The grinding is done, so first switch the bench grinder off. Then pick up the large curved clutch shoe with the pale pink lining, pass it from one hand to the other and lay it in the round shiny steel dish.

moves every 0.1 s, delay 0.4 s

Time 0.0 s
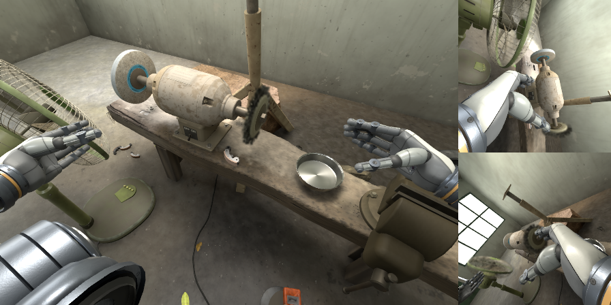C548 R560571320404511524524500597096t515488623i521606624m504606625r487607622l472604602e583600228 L431568326571507570566460436096t515512623i521394624m504394625r487393622l472396602e440611246

hold
Rm500498500
Ri498500500m500481499r500489501l500498501
Ri496500500m500456485r500458494l502476507
Ri495500500m502445462r502437467l506446496
Rm502459456r503449447l507439468
Ri498500500m502482469r502476456l505461455
Rr501496479l501489465
Rm500499493l500501483
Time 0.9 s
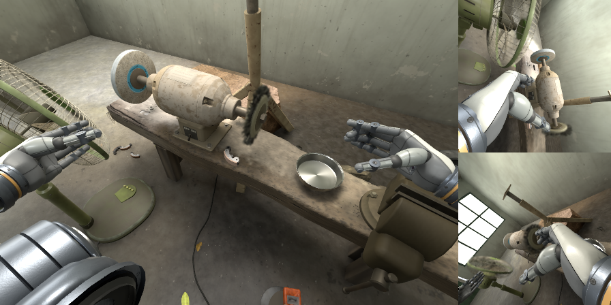C548 R560571320404511524524500597081t515488623i517606624m504562609r488563614l474577609e583600228 L431568326571507570566460436096t515512623i521394624m504394625r487393622l472396602e440611246

Rr500500498
Rr500501496l501500497 Lm500502500
Li498500500m500519499r500511501l500502501
Rr500500498 Li496500500m500544485r500542494l502524507
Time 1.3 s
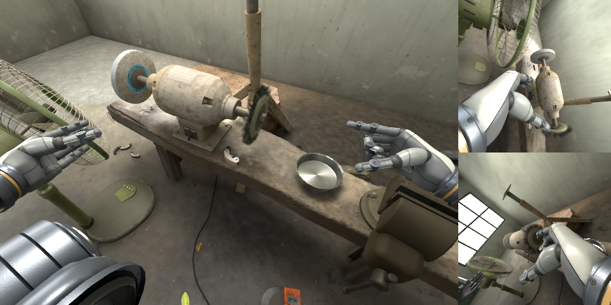C548 R560571320404511524524500597072t515488623i516605624m506544578r490539570l478539563e583600228 L431568326571506570566460436096t515512623i521394624m504394625r487393622l472396602e440611246

Rr500500499 Li495500500m501555462r502563467l506554496
Lm502541456r503551448l507561468
Li498500500m502518469l505539455
Lm501504487l501511465
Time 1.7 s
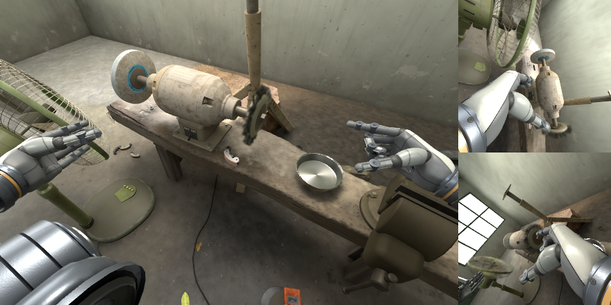C548 R560571320404511524524500597072t515488623i516605624m506543575r490540567l479539560e583600228 L431568326571506570566460436096t515512623i520394624m504406625r487400622l472398603e440611246

Lm500501494l500499484
Lt500499500i500501500m500500495r500500495l500499494
L501502502500501502500t500489501i500511501l501500497
L503506505500502505500t500486501i500512501
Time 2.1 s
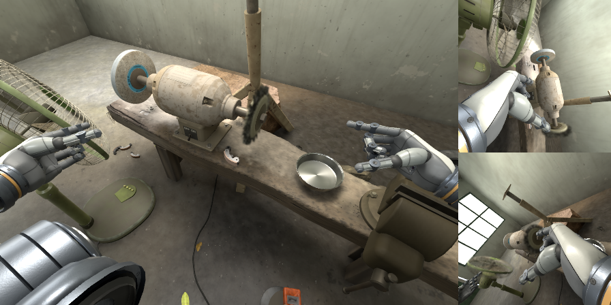C548 R560571320404511524524500597072t515488623i516605624m506543575r490540566l479539560e583600228 L431568326571506570566460436071t515512623i516395624m506456579r490460571l479462566e440611246

L507512510500503510500t500485501i500515501
L510516514500504514500t500487500i500514500
L511519516500505517500t500487500i500513500
L511520517500505518500t500487500i500512500
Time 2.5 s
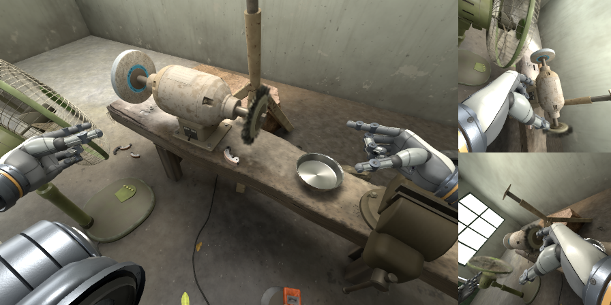C548 R560571320404511524524500597072t515488623i516605624m506543575r490540566l479539560e583600228 L431569326572508569566461436062t515506624i516402625m506456574r490460567l479461560e440611246

L512521517500505518500t500488500i500512500
L513521517500505518500t500490500i500512500
L512521517500505518500t500491500i500512500
L512521517500505518500t500491500i500504500
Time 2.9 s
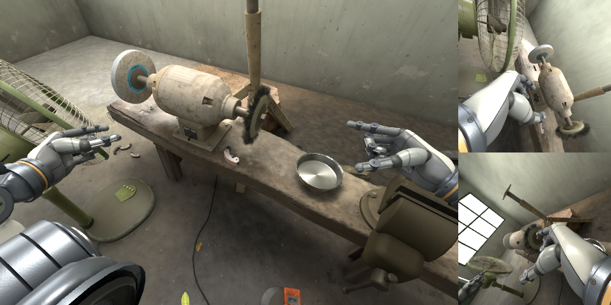C548 R560571320404511524524500597072t515488623i516605624m506543575r490540566l479539560e583600228 L436578333573526564569478431033t515487624i516421625m506456574r490460567l479461560e442612246

L513521517500506518500t500492500i500505500
L513520517500506518500t500497499i500505499r500499499l500500499
L512520517500505518500t501488496i502516495m500500498r500500498l500500498e489497499
L513520517500505518500t500495499i500505499m500501500r500500499l500500499e479493496
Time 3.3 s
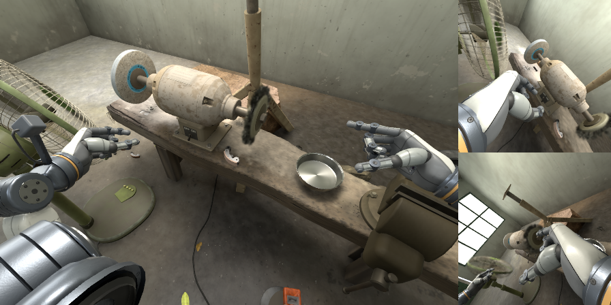C548 R560571320404511524524500597072t515488623i516605624m506543575r490540566l479539560e583600228 L441588340568545558566497425015t515475625i516434625m506456574r490460567l479461560e443612247

L513521517500505517500t501489497i501508497m500500498r500500498l500499498e481493499
L513521517501505517500t500504501i499495502m500500501r500500501l500500501
L514521517501505518500t500496499i500504499m500500498r500499499l500500499
L514520517500505518500t499504502i499495502m500500501r500500501l500500501
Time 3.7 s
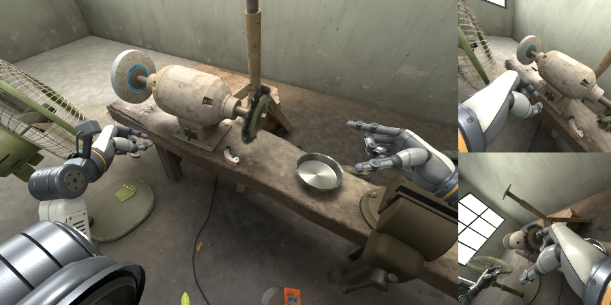C548 R560571319404511524524500597072t515488623i516605624m506543575r490540566l479539560e583600228 L447597348558562553558514420000t516465622i517445623m506456573r490460565l479461559e438611247

L513522517500506518500t499505502i499494502m500500501r500500501l500500501
L513522517500506518500i499492502m500500502
L514522517500505518500
L514521517500505518500
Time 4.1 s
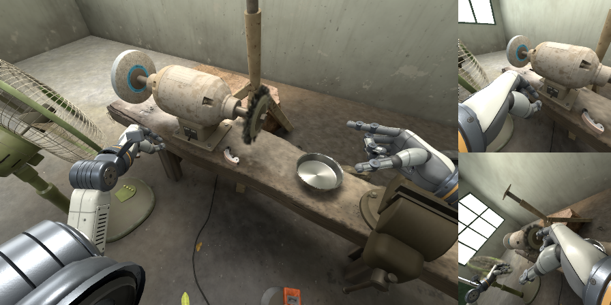C548 R560571320404511524524500597072t515488623i516605624m506543575r490540566l479539560e583600228 L451606354546573550548527416000t516464622i516445623m506457572r490460565l479461558e437610249

L514521516501505517500
L513520515501505516500
L511517513500505514500
L508512510500503510500
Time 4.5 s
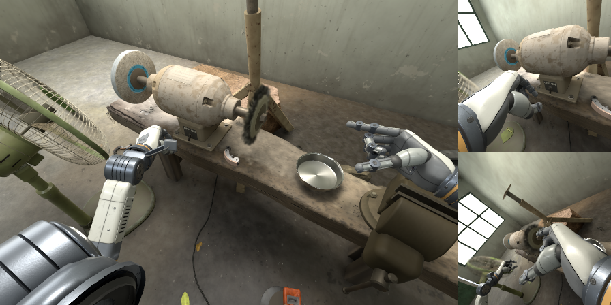C548 R560571320404511524524500597072t515488623i516605624m506543575r490540566l479539560e583600228 L457617362527585546529539412007t515469624i516437625m506457574r490460566l479461560e438612257

L504506505500501505500
L502503501500501502500
hold
hold
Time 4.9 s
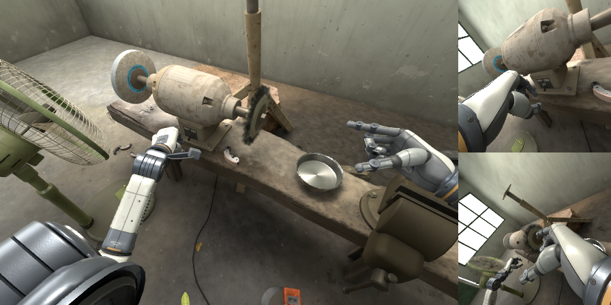C548 R560571319404511524524500597072t515488623i516605624m506543575r490540566l479539560e583600228 L461624368512588546515544411007t515469624i516437625m506457574r490460566l479461560e441612262

L500501501
L502505506
L505510512
L507514518
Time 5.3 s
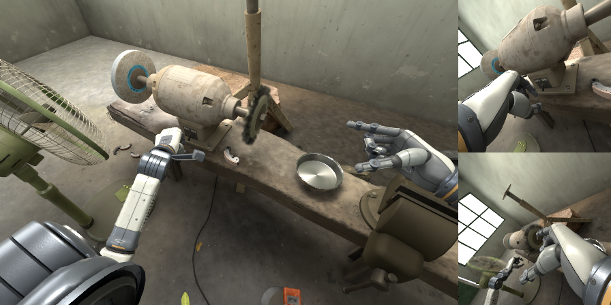C548 R560571320404511524524500597072t515488623i516605624m506543575r490540566l479539560e583600228 L462625368510588545513544411007t515469624i516437625m506457574r490460566l479461560e441612262

L509517521
L509518521
L508516520
L501511516
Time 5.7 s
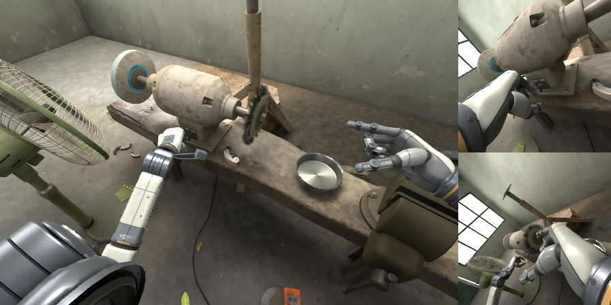C548 R560571320404511524524500597072t515488623i516605624m506543575r490540566l479539560e583600228 L464629373511588545514544411007t515469624i516437625m506457574r490460566l479461560e443613266

L494506512
L489503509
L487501508
L486500506
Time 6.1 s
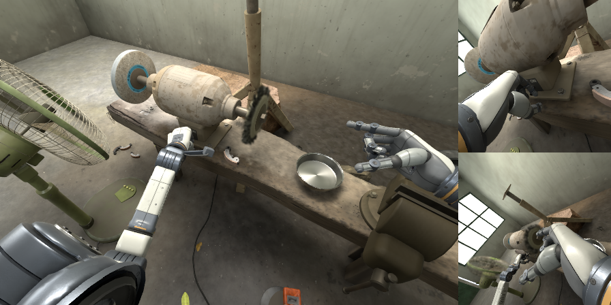C548 R560571320404511524524500597072t515488623i516605624m506543575r490540566l479539560e583600228 L466636381511588545514544411007t515469624i516437625m506457574r490460566l479461560e448612273

L489499505i499498501
L493500503
Li498494501
Li498491502
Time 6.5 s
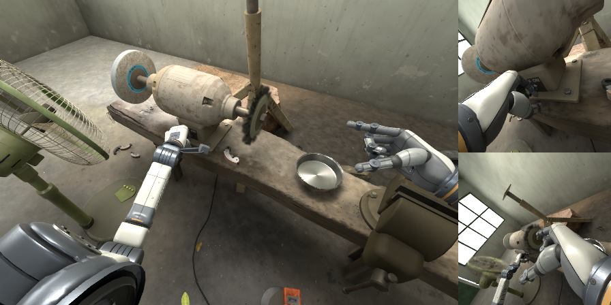C548 R560571320404511524524500597072t515488623i516605624m506543575r490540566l479539560e583600228 L462636385511588546513544411006t515469624i516439625m506457574r490460566l479461560e445611276

Li497490502
Rt500505501i500495501 L496500499i497488503
Rt500512501i500489501 L494495493i496487503
Rt500513501i500487501 L492489486t500505500i496481502
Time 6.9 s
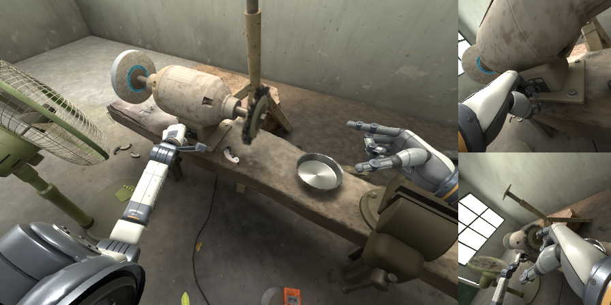C548 R560571320404511524524500597072t515488623i516605624m506543575r490540566l479539560e583600228 L461636386511588546513544411004t515469624i517444624m506457574r490460566l479461560e444610276

Rt500513500i500487500 L493480480500502501500t500508500i497478500
Rt500512500i500487500 L496475476501506503500i497479499
Rt500513500i500487500 L503480482501511505500i500496499
Rt500513500i500488500 L510486491501515506500t500502500i501507500
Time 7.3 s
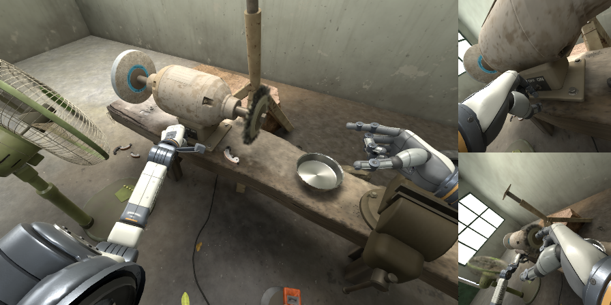C548 R560571320404511524524500597056t515498624i516595625m506543575r490540566l479539560e583600228 L459634382511588545513544411008t515470624i515437626m506457574r490460566l479461560e442611273

Rt500505500i500496500m500500499l500500499 L513488496501516506500i502510500
Rt501514498i501487498m500500497r500501498l500500498 L513487497502517506500
Rt500502500i500498500m501500500r500501500l500501500 L512488498502517506500
Rt500498500m500500501l500500501 L512489497502517507500
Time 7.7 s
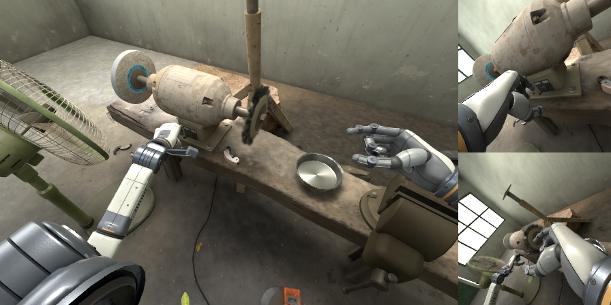C548 R560571320404511524524500597033t515513624i516579625m506543575r490540566l479539560e583600228 L460626375511588545497546411023t515477624i514422625m506457574r490460566l479461560e431607269

Rt500497501i499504501r500500501 L512490497502516507500
L513491497502517507500
L513493498501517507500
Rt500501500 L512495498501517507500
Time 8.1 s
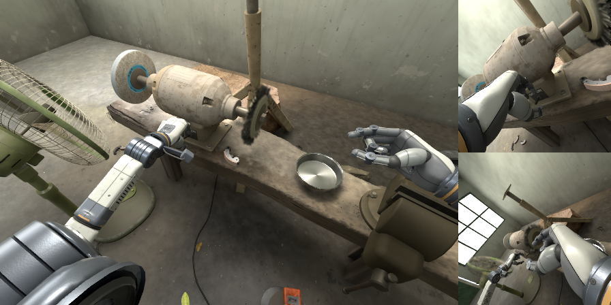C548 R560571320404511524524500597022t516521624i516572625m506543573r490541565l479539559e583600228 L465621374514588545474547415020t515478624i515428625m506457574r490460566l479461560e422601272

L512497497502517506500
L513499497502517506500
L513501497502517507500
L512503497501516507500
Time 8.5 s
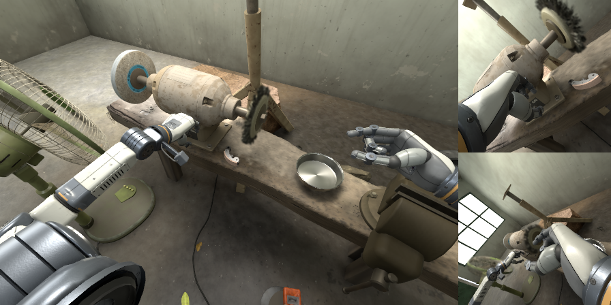C548 R560571320404511524524500597025t516519625i515575625m506543574r490541566l479539560e583600228 L471618372515589543449544426020t515478624i515428625m506457574r490460566l479461560e412590279

L511506497501516506500
L510508498502516506500
L511510498502516507500
L513512497501517507500
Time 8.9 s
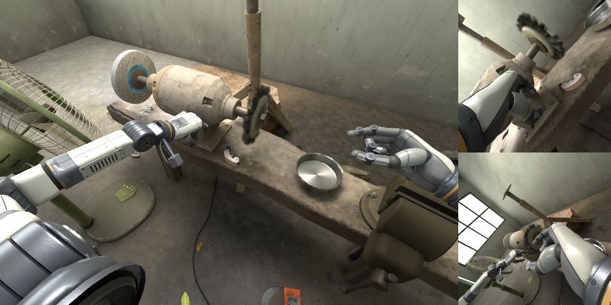C548 R560571320404511524524500597025t516519624i515575625m506543574r490541566l479539560e583600228 L477618371517590541426539445020t515478624i515428625m506457574r490460566l479461560e407572289

L513512496501517507500
L513512496502517507500
L512511497502516506500
L511510497501515506500
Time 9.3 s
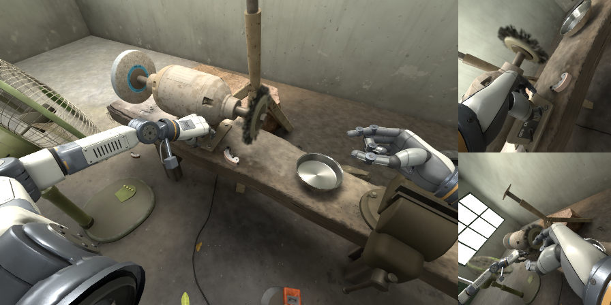C548 R560571320404511524524500597025t516519624i515575625m506543574r490541566l479539560e583600228 L481622370517590539412532466020t515478624i515428625m506457574r490460566l479461560e410572294

L509508498501512505500
L506505499501508503500
L503502499
L501501499500501501500
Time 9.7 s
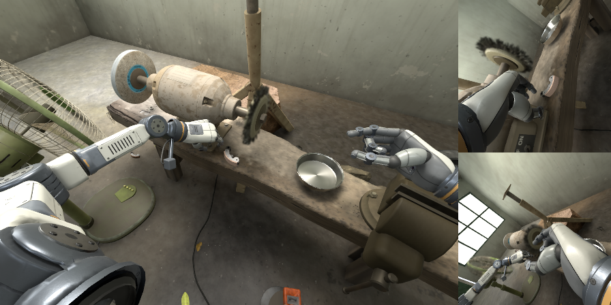C548 R560571320404511524524500597025t516519624i515575625m506543574r490541566l479539560e583600228 L487627368518591537403524489020t515478624i515428625m506457574r490460566l479461560e416579297

hold
hold
L506503503
L512508505
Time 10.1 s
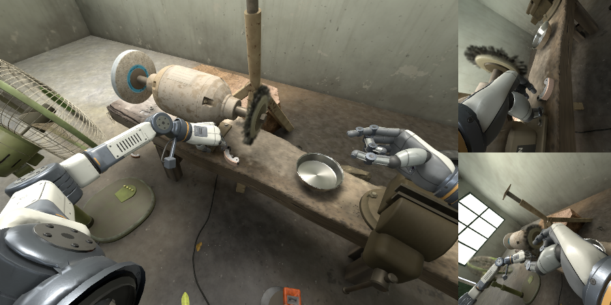C548 R560571320404511524524500597025t516519624i515575625m506543574r490541566l479539560e583600228 L489629368518591536402521497020t515478624i515428625m506457574r490460566l479461560e419580298

L516512506499500500500
L517514507
L514517508
L509518507
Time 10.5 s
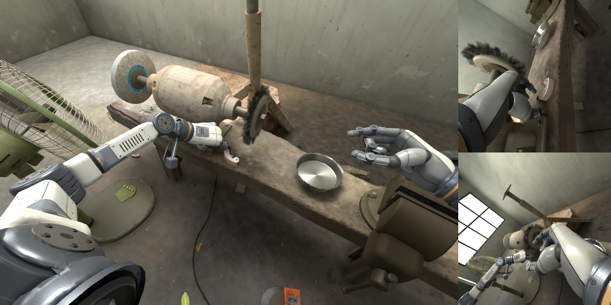C548 R560571320404511524524500597025t516519624i515575625m506543574r490541566l479539560e583600228 L491630369518591536402521497020t515478624i515428625m506457574r490460566l479461560e421582300

L504516506
L502513505
L502507503
L501502501500501501500
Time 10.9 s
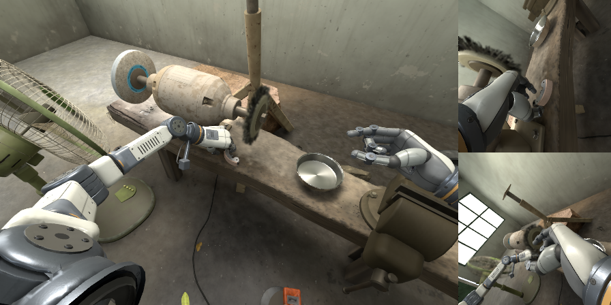C548 R560571320404511524524500597025t516519624i515575625m506543574r490541566l479539560e583600228 L497637372518592536402521497020t515478624i515428625m506457574r490460566l479461560e429586302

hold
L500502499500500500500t501497500i500504500
hold
Lt501496500i500504500
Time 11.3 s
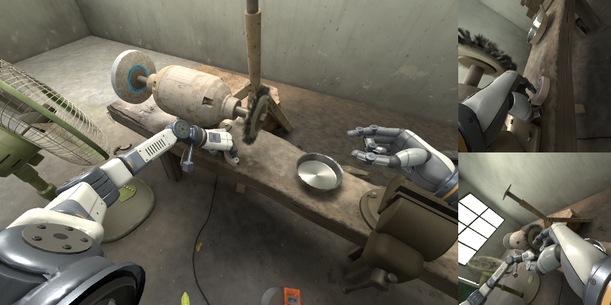C548 R560571320404511524524500597025t516519624i515575625m506543574r490541566l479539560e583600228 L498640374518592536402520497020t514478624i515428625m506457574r490460566l479461560e432588303

Lt501496500i500505500
Lt501496500
Lt501495500i500505500
Lt501494500i501505500
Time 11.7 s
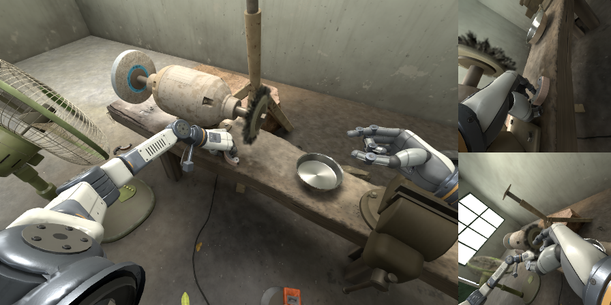C548 R560571320404511524524500597025t516519624i515575625m506543574r490541566l479539560e583600228 L498640374518592536402520497017t514476624i515431625m506457574r490460566l479461560e432588303

Lt501494500i501506500
Lt501495500i501506500
L499501500t501499500i500502500
Lt502487496i502512496m500500499r500500499l500500499
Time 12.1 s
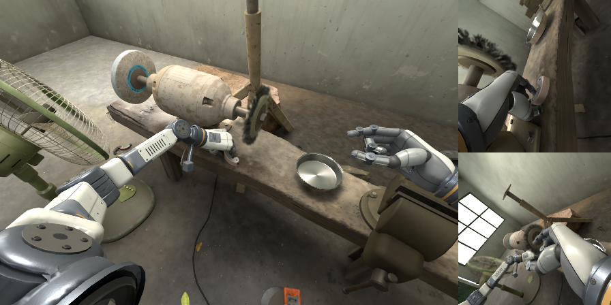C548 R560571320404511524524500597025t516519624i515575625m506543574r490541566l479539560e583600228 L498640374518592536402520497011t514472625i515436626m506457574r490460566l479461560e432588303

Lt503476491i504524490m500500497r500500497l501500497
Lt503473489i505527487
Lt502481494i502520492m500500497r500500497
Lt502487496i501514495m500500497r500500497l501500498
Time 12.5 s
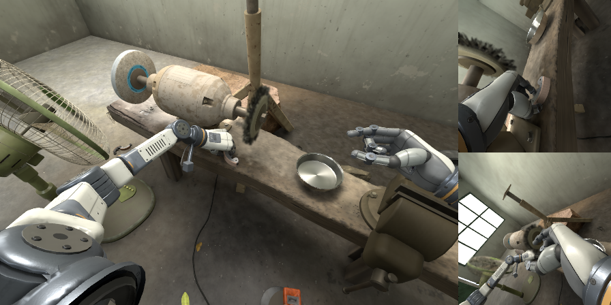C548 R560571320404511524524500597025t516519624i515575625m506543574r490541566l479539560e583600228 L497640374518592536402520497007t515469625i516438626m506457574r490460566l479461559e432588303

Lm500500497l500500498
Lm500500497r500500497l500500498
L499500499m500500497r500500497l500500498
L496496493
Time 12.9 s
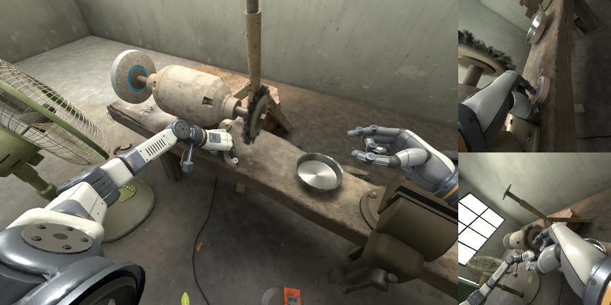C548 R560571320404511524524500597025t516519624i515575625m506543574r490541566l479539560e583600228 L497640373518592536402520497005t514469624i515439625m506456570r491460562l479461556e432588303

L493492485m500500497r499499498l500499498
R500503502499501497500 L491487478e472487489
R501506504498502493500 L492485473
R502510507497503488500 L496483465500499499500t502484495i502516494m500499498r500499499l500499499
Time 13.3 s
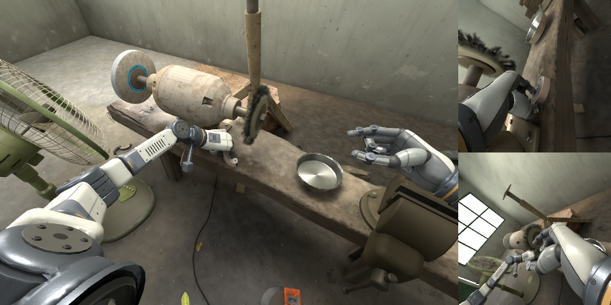C548 R560571320404511524524500597025t516519624i515575625m506543574r490541566l479539560e583600228 L497640372517592536402520497006t515469624i516439625m507456567r491460559l479461554e430588302

R502513510496505485500 L502483459501499499500t503481494i503519493
R502515511496506484500 L507483456501499499500t503478492i504522491r500499499l500499499
R502516511496506483500 L512483452501499499500t503475490i504524489r500499499l500499499
R502516511496505482500 L520483454501499498500t504472488i504527487
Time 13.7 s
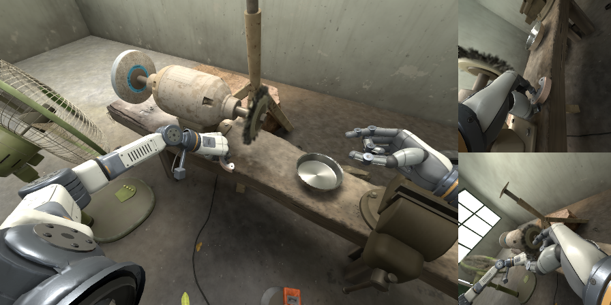C548 R561574321406522526527500596025t516519624i515575625m506543574r490541566l479539560e585599229 L493634360517592536402520496006t515469624i516439625m507456564r490459558l478459552e417581296

R502515511495505482500 L527481458501499497500t505470487i501530485r500499499
R502516511495506482500 L535481468501498497500t509471488r500499499
R501516511496506483500 L542482479501497498500t510470487i504529486
R501516512496505483500e498498511 L546484492502497498500i505528486
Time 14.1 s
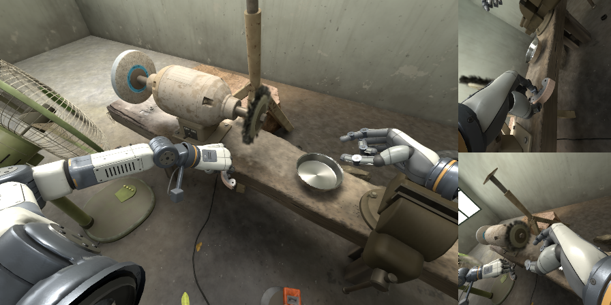C548 R562582326417546531534498594025t516519624i515575625m506543574r490541566l479539560e588596230 L498627341518591538402521495004t511467623i521440625m507455563r490458556l478458551e409573292

R501516512496505483500 L548486502502497498500
R501517512495506483500 L548490512501498498500
R501517512495506482500 L546492521501499499500
R501517512496505482500 L540496529501499499500
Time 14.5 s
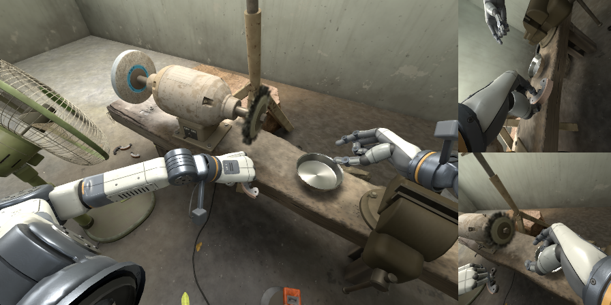C548 R563590331434567533540495591025t516519624i515575625m506543574r490541566l479539560e589593234 L515620331519589541403525492005t514468624i516441625m507455563r490457556l478458551e419589291

R501517512496505483500 L538498534
R500517511496506484500 L535500535
R500515510496505485500 L531500532501499499500
R500512509497504487500 L523500526
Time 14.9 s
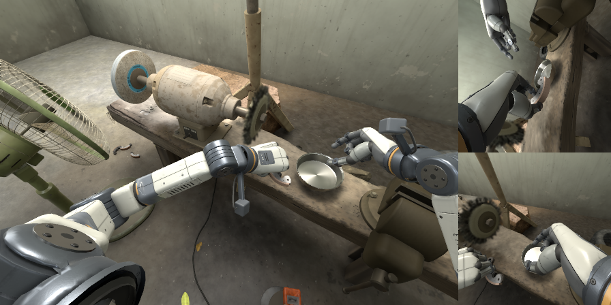C548 R565598336457584532545489589025t516519624i515575625m506543574r490541566l479539560e588591239 L535616340519588543404526490006t516469624i516440625m507455563r490457556l478458551e441597298

R500508506498503491500 L515500519
R500504503 L507501510
L502500503
hold
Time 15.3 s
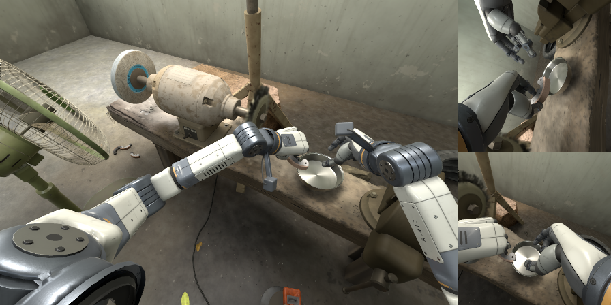C548 R566604341478593530548484586025t516519624i515575625m506543574r490541566l479539560e585591245 L548616353519588544404527489006t516469624i516440625m507455563r490457556l478458551e456595305

hold
Lt503469486
hold
R498502501500499499500
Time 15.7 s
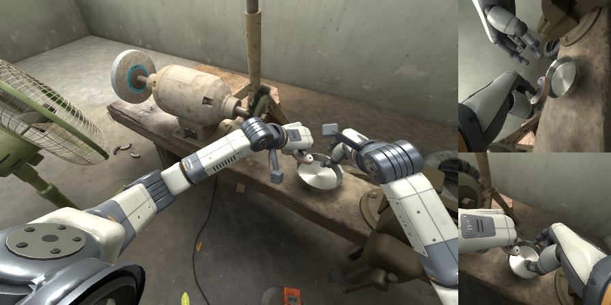C548 R566606342482594529549483585025t516519624i515575625m506543574r490541566l479539560e584590246 L550616355520587544404527489006t516469624i516440625m507455563r490457556l478458551e458594306

R492505505501499497500e493505503
R486509509503498496500
R483512512504498496500e497498505
R486514511503499497500e508487506
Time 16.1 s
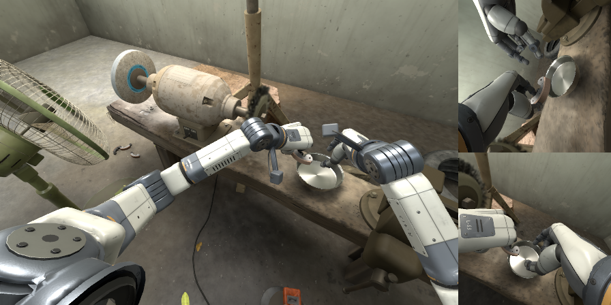C548 R566606342482594529549483585025t516519624i515575625m506543574r490541566l479539560e584591246 L550616355520587545404527489005t516468624i516440625m507455563r490457556l478458551e458594306

R492516509502500498500e511484506
R496517507e508488505
R498515506e505491504
R499510504e503494503
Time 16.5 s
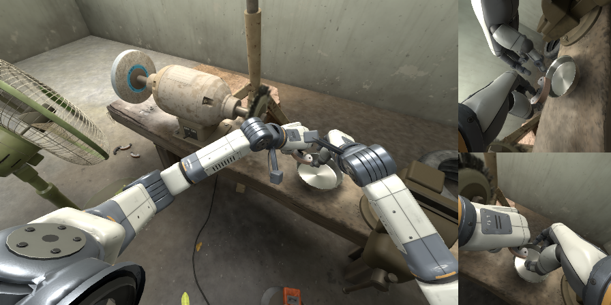C548 R559611346487593533545476586025t516519624i515575625m506543574r490541566l479539560e583589249 L550616355520587545404527489005t516468624i516440625m507455563r490457556l478458551e458594306

hold
R499501500
hold
Rt500505500i500495500
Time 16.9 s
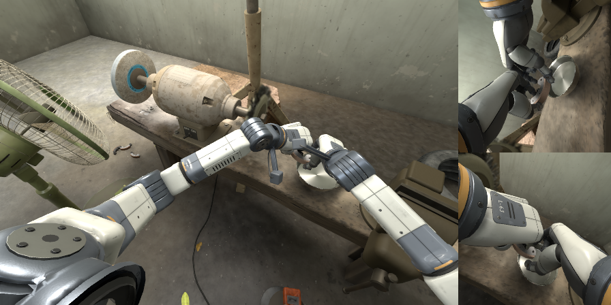C548 R558617349487593534545475586025t516519624i515575625m506543574r490541566l479539560e585585251 L550616355520587544404527489005t516468624i516440625m507455563r490457556l478458551e458594306

hold
hold
Rt499504500i499495500
Rt499504500
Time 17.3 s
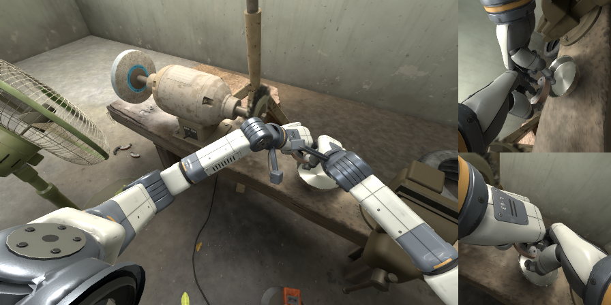C548 R558617349487593534545475586024t516520624i515574625m506543574r490541566l479539560e585585251 L550616355520587545404527489005t516468624i516440625m507455563r490457556l478458551e458594306

Rt500504500i500495500
Rt500504500i500494500 Lt503469486
Rt500505500i500499500
Rt501511497i502488497m500500499r500500499l500500499
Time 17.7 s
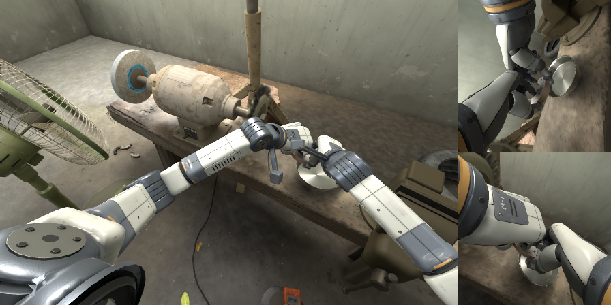C548 R558617349487593534545475586015t515526624i515568626m506543574r490541566l479539560e585585251 L550616355520587545404527489005t516468624i516440625m507455563r490457556l478458551e458594306

Rt502523492i504477491m500500497r500500497l501500497
Rt504531487i506468486
Rm500500497r500500497l501501497
Rt504531487i506469486m500500497r500500497l501500497
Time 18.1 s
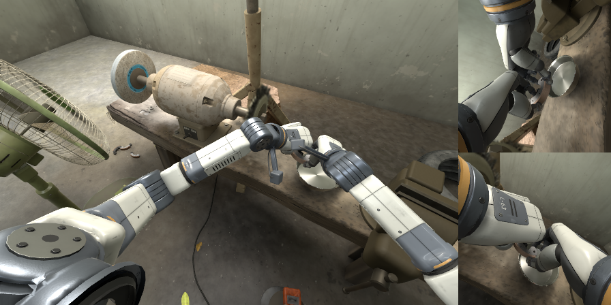C548 R558617349487593534545475586012t515528625i515567626m506543574r490541566l479539560e585585251 L550616355520587545404527489005t515468624i516440625m507455563r490457556l478458551e458594306

Rt503531487m500500497r500500497
Rm500500497r500500497l500500498
hold
Rm500500497r500501497l500500498
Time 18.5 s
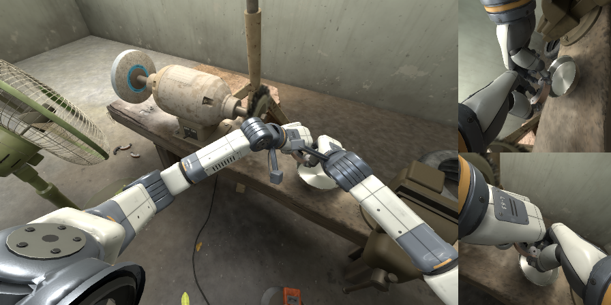C548 R558617349487593534545475586010t515530624i515565625m506544570r490540562l479540556e585585251 L550616355520587545404527489005t515468624i516440625m507455563r490457556l478458551e458594306

L500500500t502484495i503515495
Rm500500497r500501498l500501498 Lt500501500i500501500
Lt500502500i500498500
Rm500501498r499501498 Lt500504500i499496500
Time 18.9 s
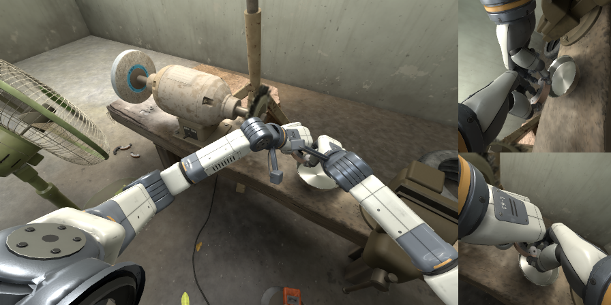C548 R558617349487593534545475586010t515530624i515565625m506544567r490540559l479540554e585585251 L550616355520587544404527489005t515468624i516440625m507455563r490457556l478458551e458594306

Lt500509500i499490500m500500502r500501502l500501501
Rm500501498r499501499l500501499 Lt500510500i499489500m500501505r500502506l501502505
R500499500 Lt500506500i500492500m500501504r500501505l500501503
Li500497500m500501507r500501503l501501505
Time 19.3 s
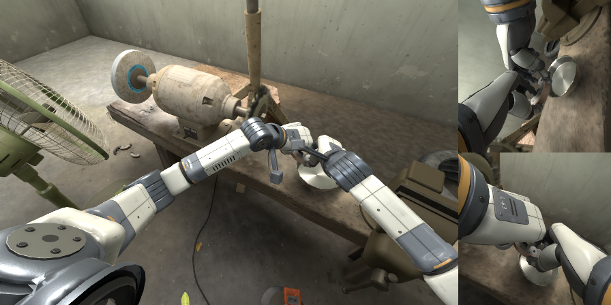C548 R558617349487593534545475586010t515530624i515565625m506544564r490541557l479541552e585585251 L550616355520587544404527489010t515471624i516438625m507455563r490457556l478458551e458594306

Lm500500506r500500502l500501504
Lt500499500m500500506r500500502
L499496498r500500502l500501502
L497488494r500500502
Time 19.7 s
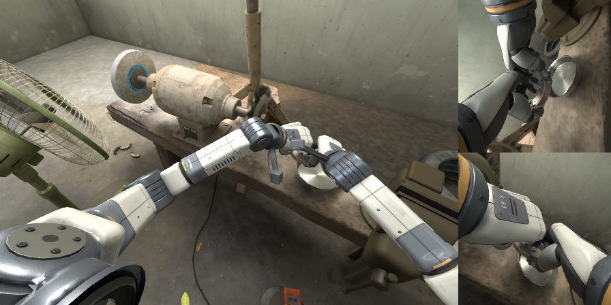C548 R558617349487593534545475586010t515530624i515565625m506545562r490542556l478541551e585585251 L550616355520587544404527489023t515480624i515427625m507457568r490459561l478460555e458594306

L494477490r500500502l501500501
L490468489r500500502
R503500499499501501500 L484462492r500500502
R508502498498503503500 L477460498
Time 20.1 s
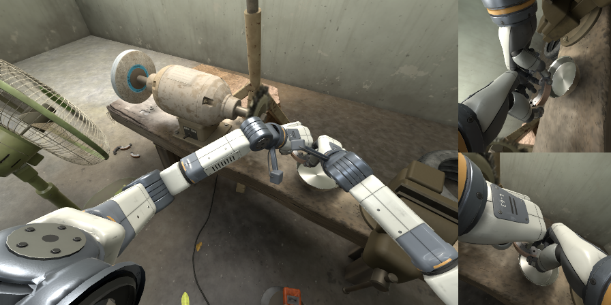C548 R558617349487593534545475586010t515530624i515565625m506545562r490542556l478541551e585585251 L550614354520587544404527489022t515479624i515427626m507457574r490459563l478461559e457594306

R516504496497506506500 L473459502
R523506494495509509500 L474461504
R527507493494510511500 L478467503
R527507494494510511500 L483476503
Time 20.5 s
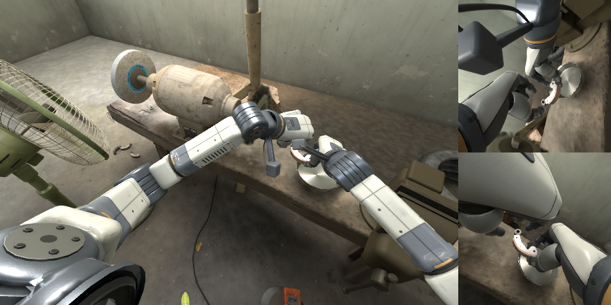C548 R559618348486594532547477585010t515530624i515565625m506545562r490542556l478541551e586585251 L543599351520587545404527489022t515479624i515427626m507457574r490459566l479461559e452590309

R524507494494509510500 L490485502
R518505496496507507500
R510502497498504504500
R504500499
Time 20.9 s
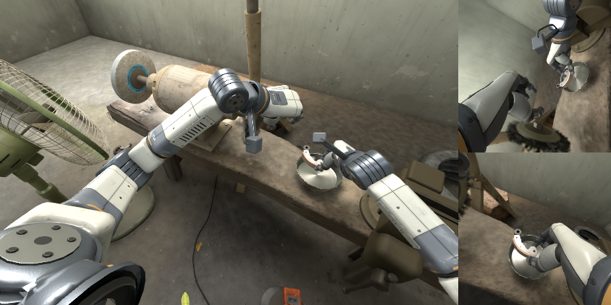C548 R570621346477593527561492579010t515530624i515565625m506545562r490542556l478541551e589584248 L533585352520587545404527490022t515479624i515427626m507457574r490459566l479461559e446583312

L500500500500500499500
hold
hold
R500499500500500500500
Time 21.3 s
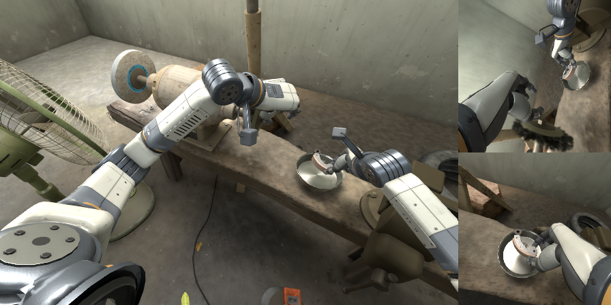C548 R575622344472593525566500575010t515530624i515565625m506545562r490542556l478541551e590584247 L532583353520587545404527490022t515479624i515427626m507457574r490459566l479461559e446583313

R500501501
R499508503500499499500
R498516506500497499500
R498520505
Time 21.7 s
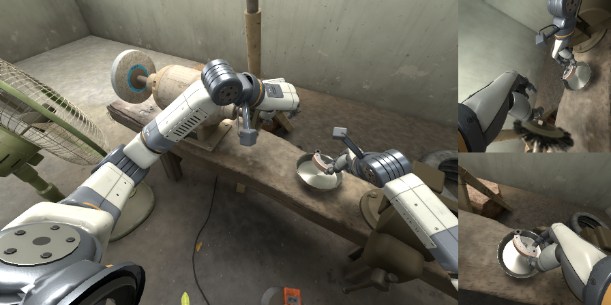C548 R575622344472593525566500575010t515530624i515565625m506545562r490542556l478541551e590583247 L532583353520587545404528490022t515479624i515427626m507457574r490459566l479461559e446583313

R499519504500498500500
R500518501
R500517500
R500515500
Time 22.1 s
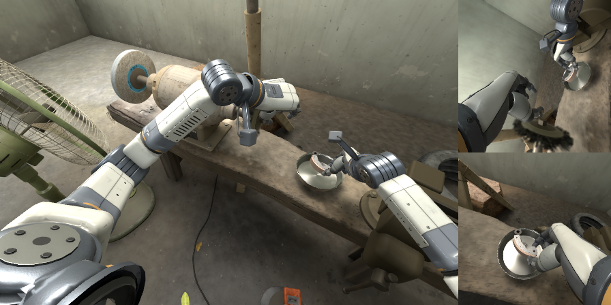C548 R574628346472593524564500577010t515530624i515565625m506545562r490542556l478541551e588585249 L532583353520587545404528490022t515479624i515427626m507457574r490459566l479461559e446583313

R500512500
R500506500
hold
hold
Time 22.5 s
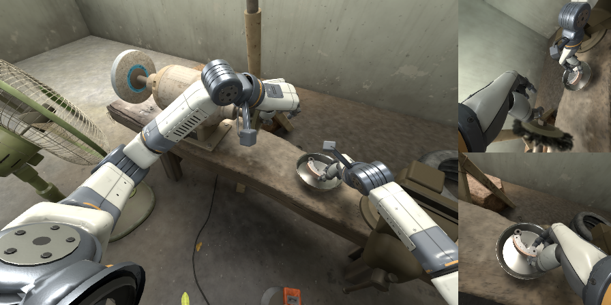C548 R574636346472593524564500577010t515530624i515565625m506545562r490542556l478541551e586587249 L532583353520587545404528490022t515479624i515427626m507457574r490459566l479461559e446583313

Rt502516495i503483495
Rt499500500i500499500
Rt500498500i500502500
Rt500496500i500504500
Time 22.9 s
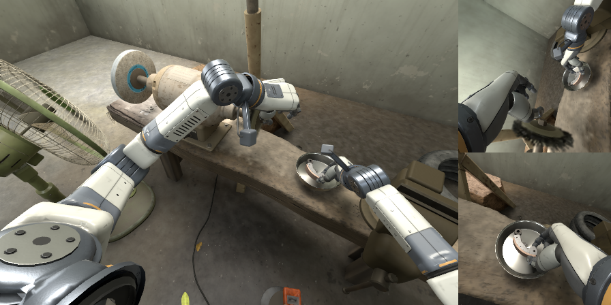C548 R574637347472593524564499577010t515530624i515565625m506545562r490542556l478541551e585587249 L532583353520587545404528490022t515479624i515427626m507457574r490459566l479461559e446583313

Rt500493500i500506500m500499503r500499502l500499501
Ri500506500m500499506r501497503l501497503
R500500500t500496500i500502500r500499506l501498505
Rt500499500m500500506r500499504
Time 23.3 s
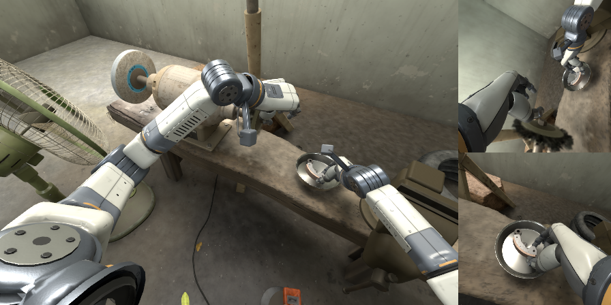C548 R574637347472593524564500577014t515528624i515568626m506545562r490542556l478541551e585587249 L532583353520587545404528490022t515479624i515427626m507457574r490459566l479461559e446583313

R500494500m500500506r500500503l500500502
R500484500m500500502r500500502l500501503
R499475497t500488500i500511500m500500502r500500502l500500504
R498470492t500479500i500521500m500500502r500500502l500500503
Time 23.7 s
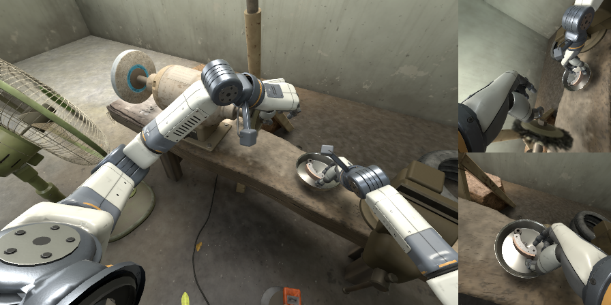C548 R574637346472593524564500577022t515522624i515572626m506544569r490540561l479539555e585587249 L532583353520587545404528490022t515479624i515427626m507457574r490459566l479461559e446583313

R495468481r500500502e513496486
R492473466m500500502r500500502e516500475
R490479456l501500500
R490481454
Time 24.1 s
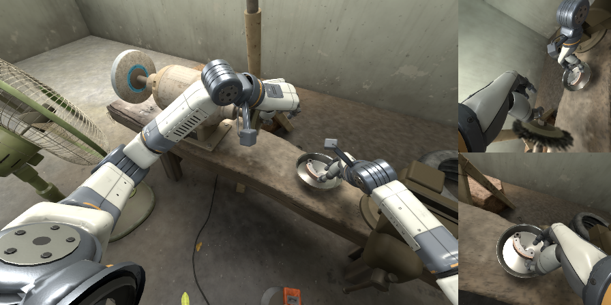C548 R573628345472593524564499577036t515512625i515583626m506544572r490540564l478539559e589585248 L532583353520587545404528490022t515479624i515427626m507457574r490459566l479461559e446583313

R491485461499500500500
R493489471
R495494483
R498498493
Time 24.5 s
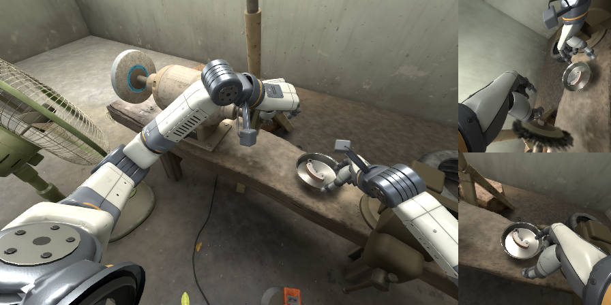C548 R570617328472593524564499577053t515500624i515593626m506544574r490540566l479539559e596584235 L532583353520587544404528490022t515479624i515427626m507457574r490459566l479461559e446583313

hold
hold
hold
hold
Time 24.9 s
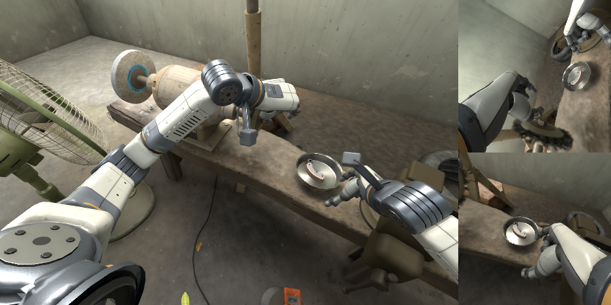C548 R568614320472593524564499577053t515500624i515593626m506544574r490540566l479539559e598583230 L532583353520587545404528490022t515479624i515427626m507457574r490459566l479461559e446583313

hold
hold
hold
hold
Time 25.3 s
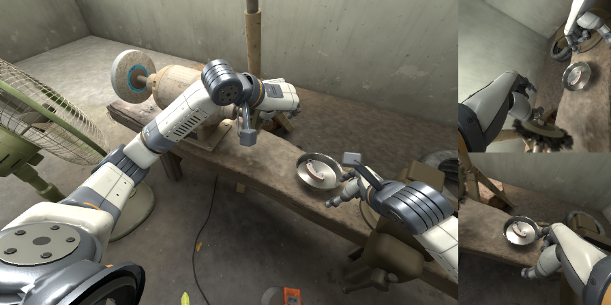C548 R568614320472593524564500577053t515500624i515593626m506544574r490540566l479539559e598583230 L532583353520587545404528490022t515479624i515427626m507457574r490459566l479461559e446583313

hold
hold
hold
hold
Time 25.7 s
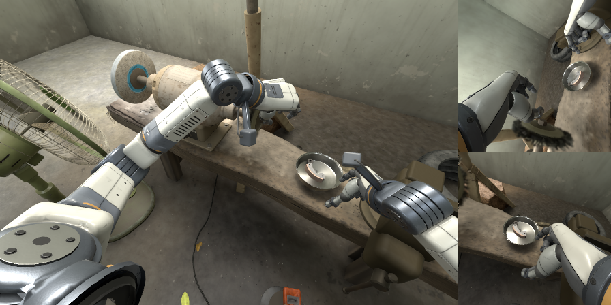C548 R568614320472593524564500577053t515500624i515593626m506544574r490540566l479539559e598583230 L532583353520587545404528490022t515479624i515427626m507457574r490459566l479461559e446583313

hold
hold
hold
hold
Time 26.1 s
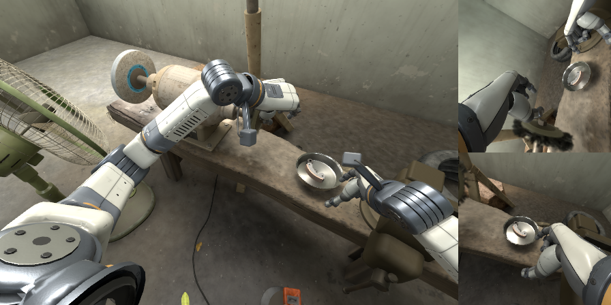C548 R568614320472593524564500577053t515500624i515593626m506544574r490540566l479539559e598583230 L532583353520587545404528490022t515479624i515427626m507457574r490459566l479461559e446583313

hold
hold
hold
hold
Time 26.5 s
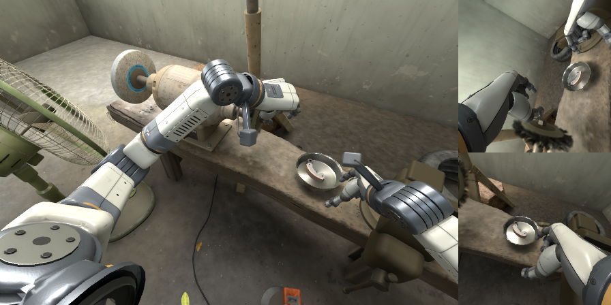C548 R568614320472593524564500577053t515500624i515593626m506544574r490540566l479539559e598583230 L532583353520587545404528490022t515479624i515427626m507457574r490459566l479461559e446583313

done
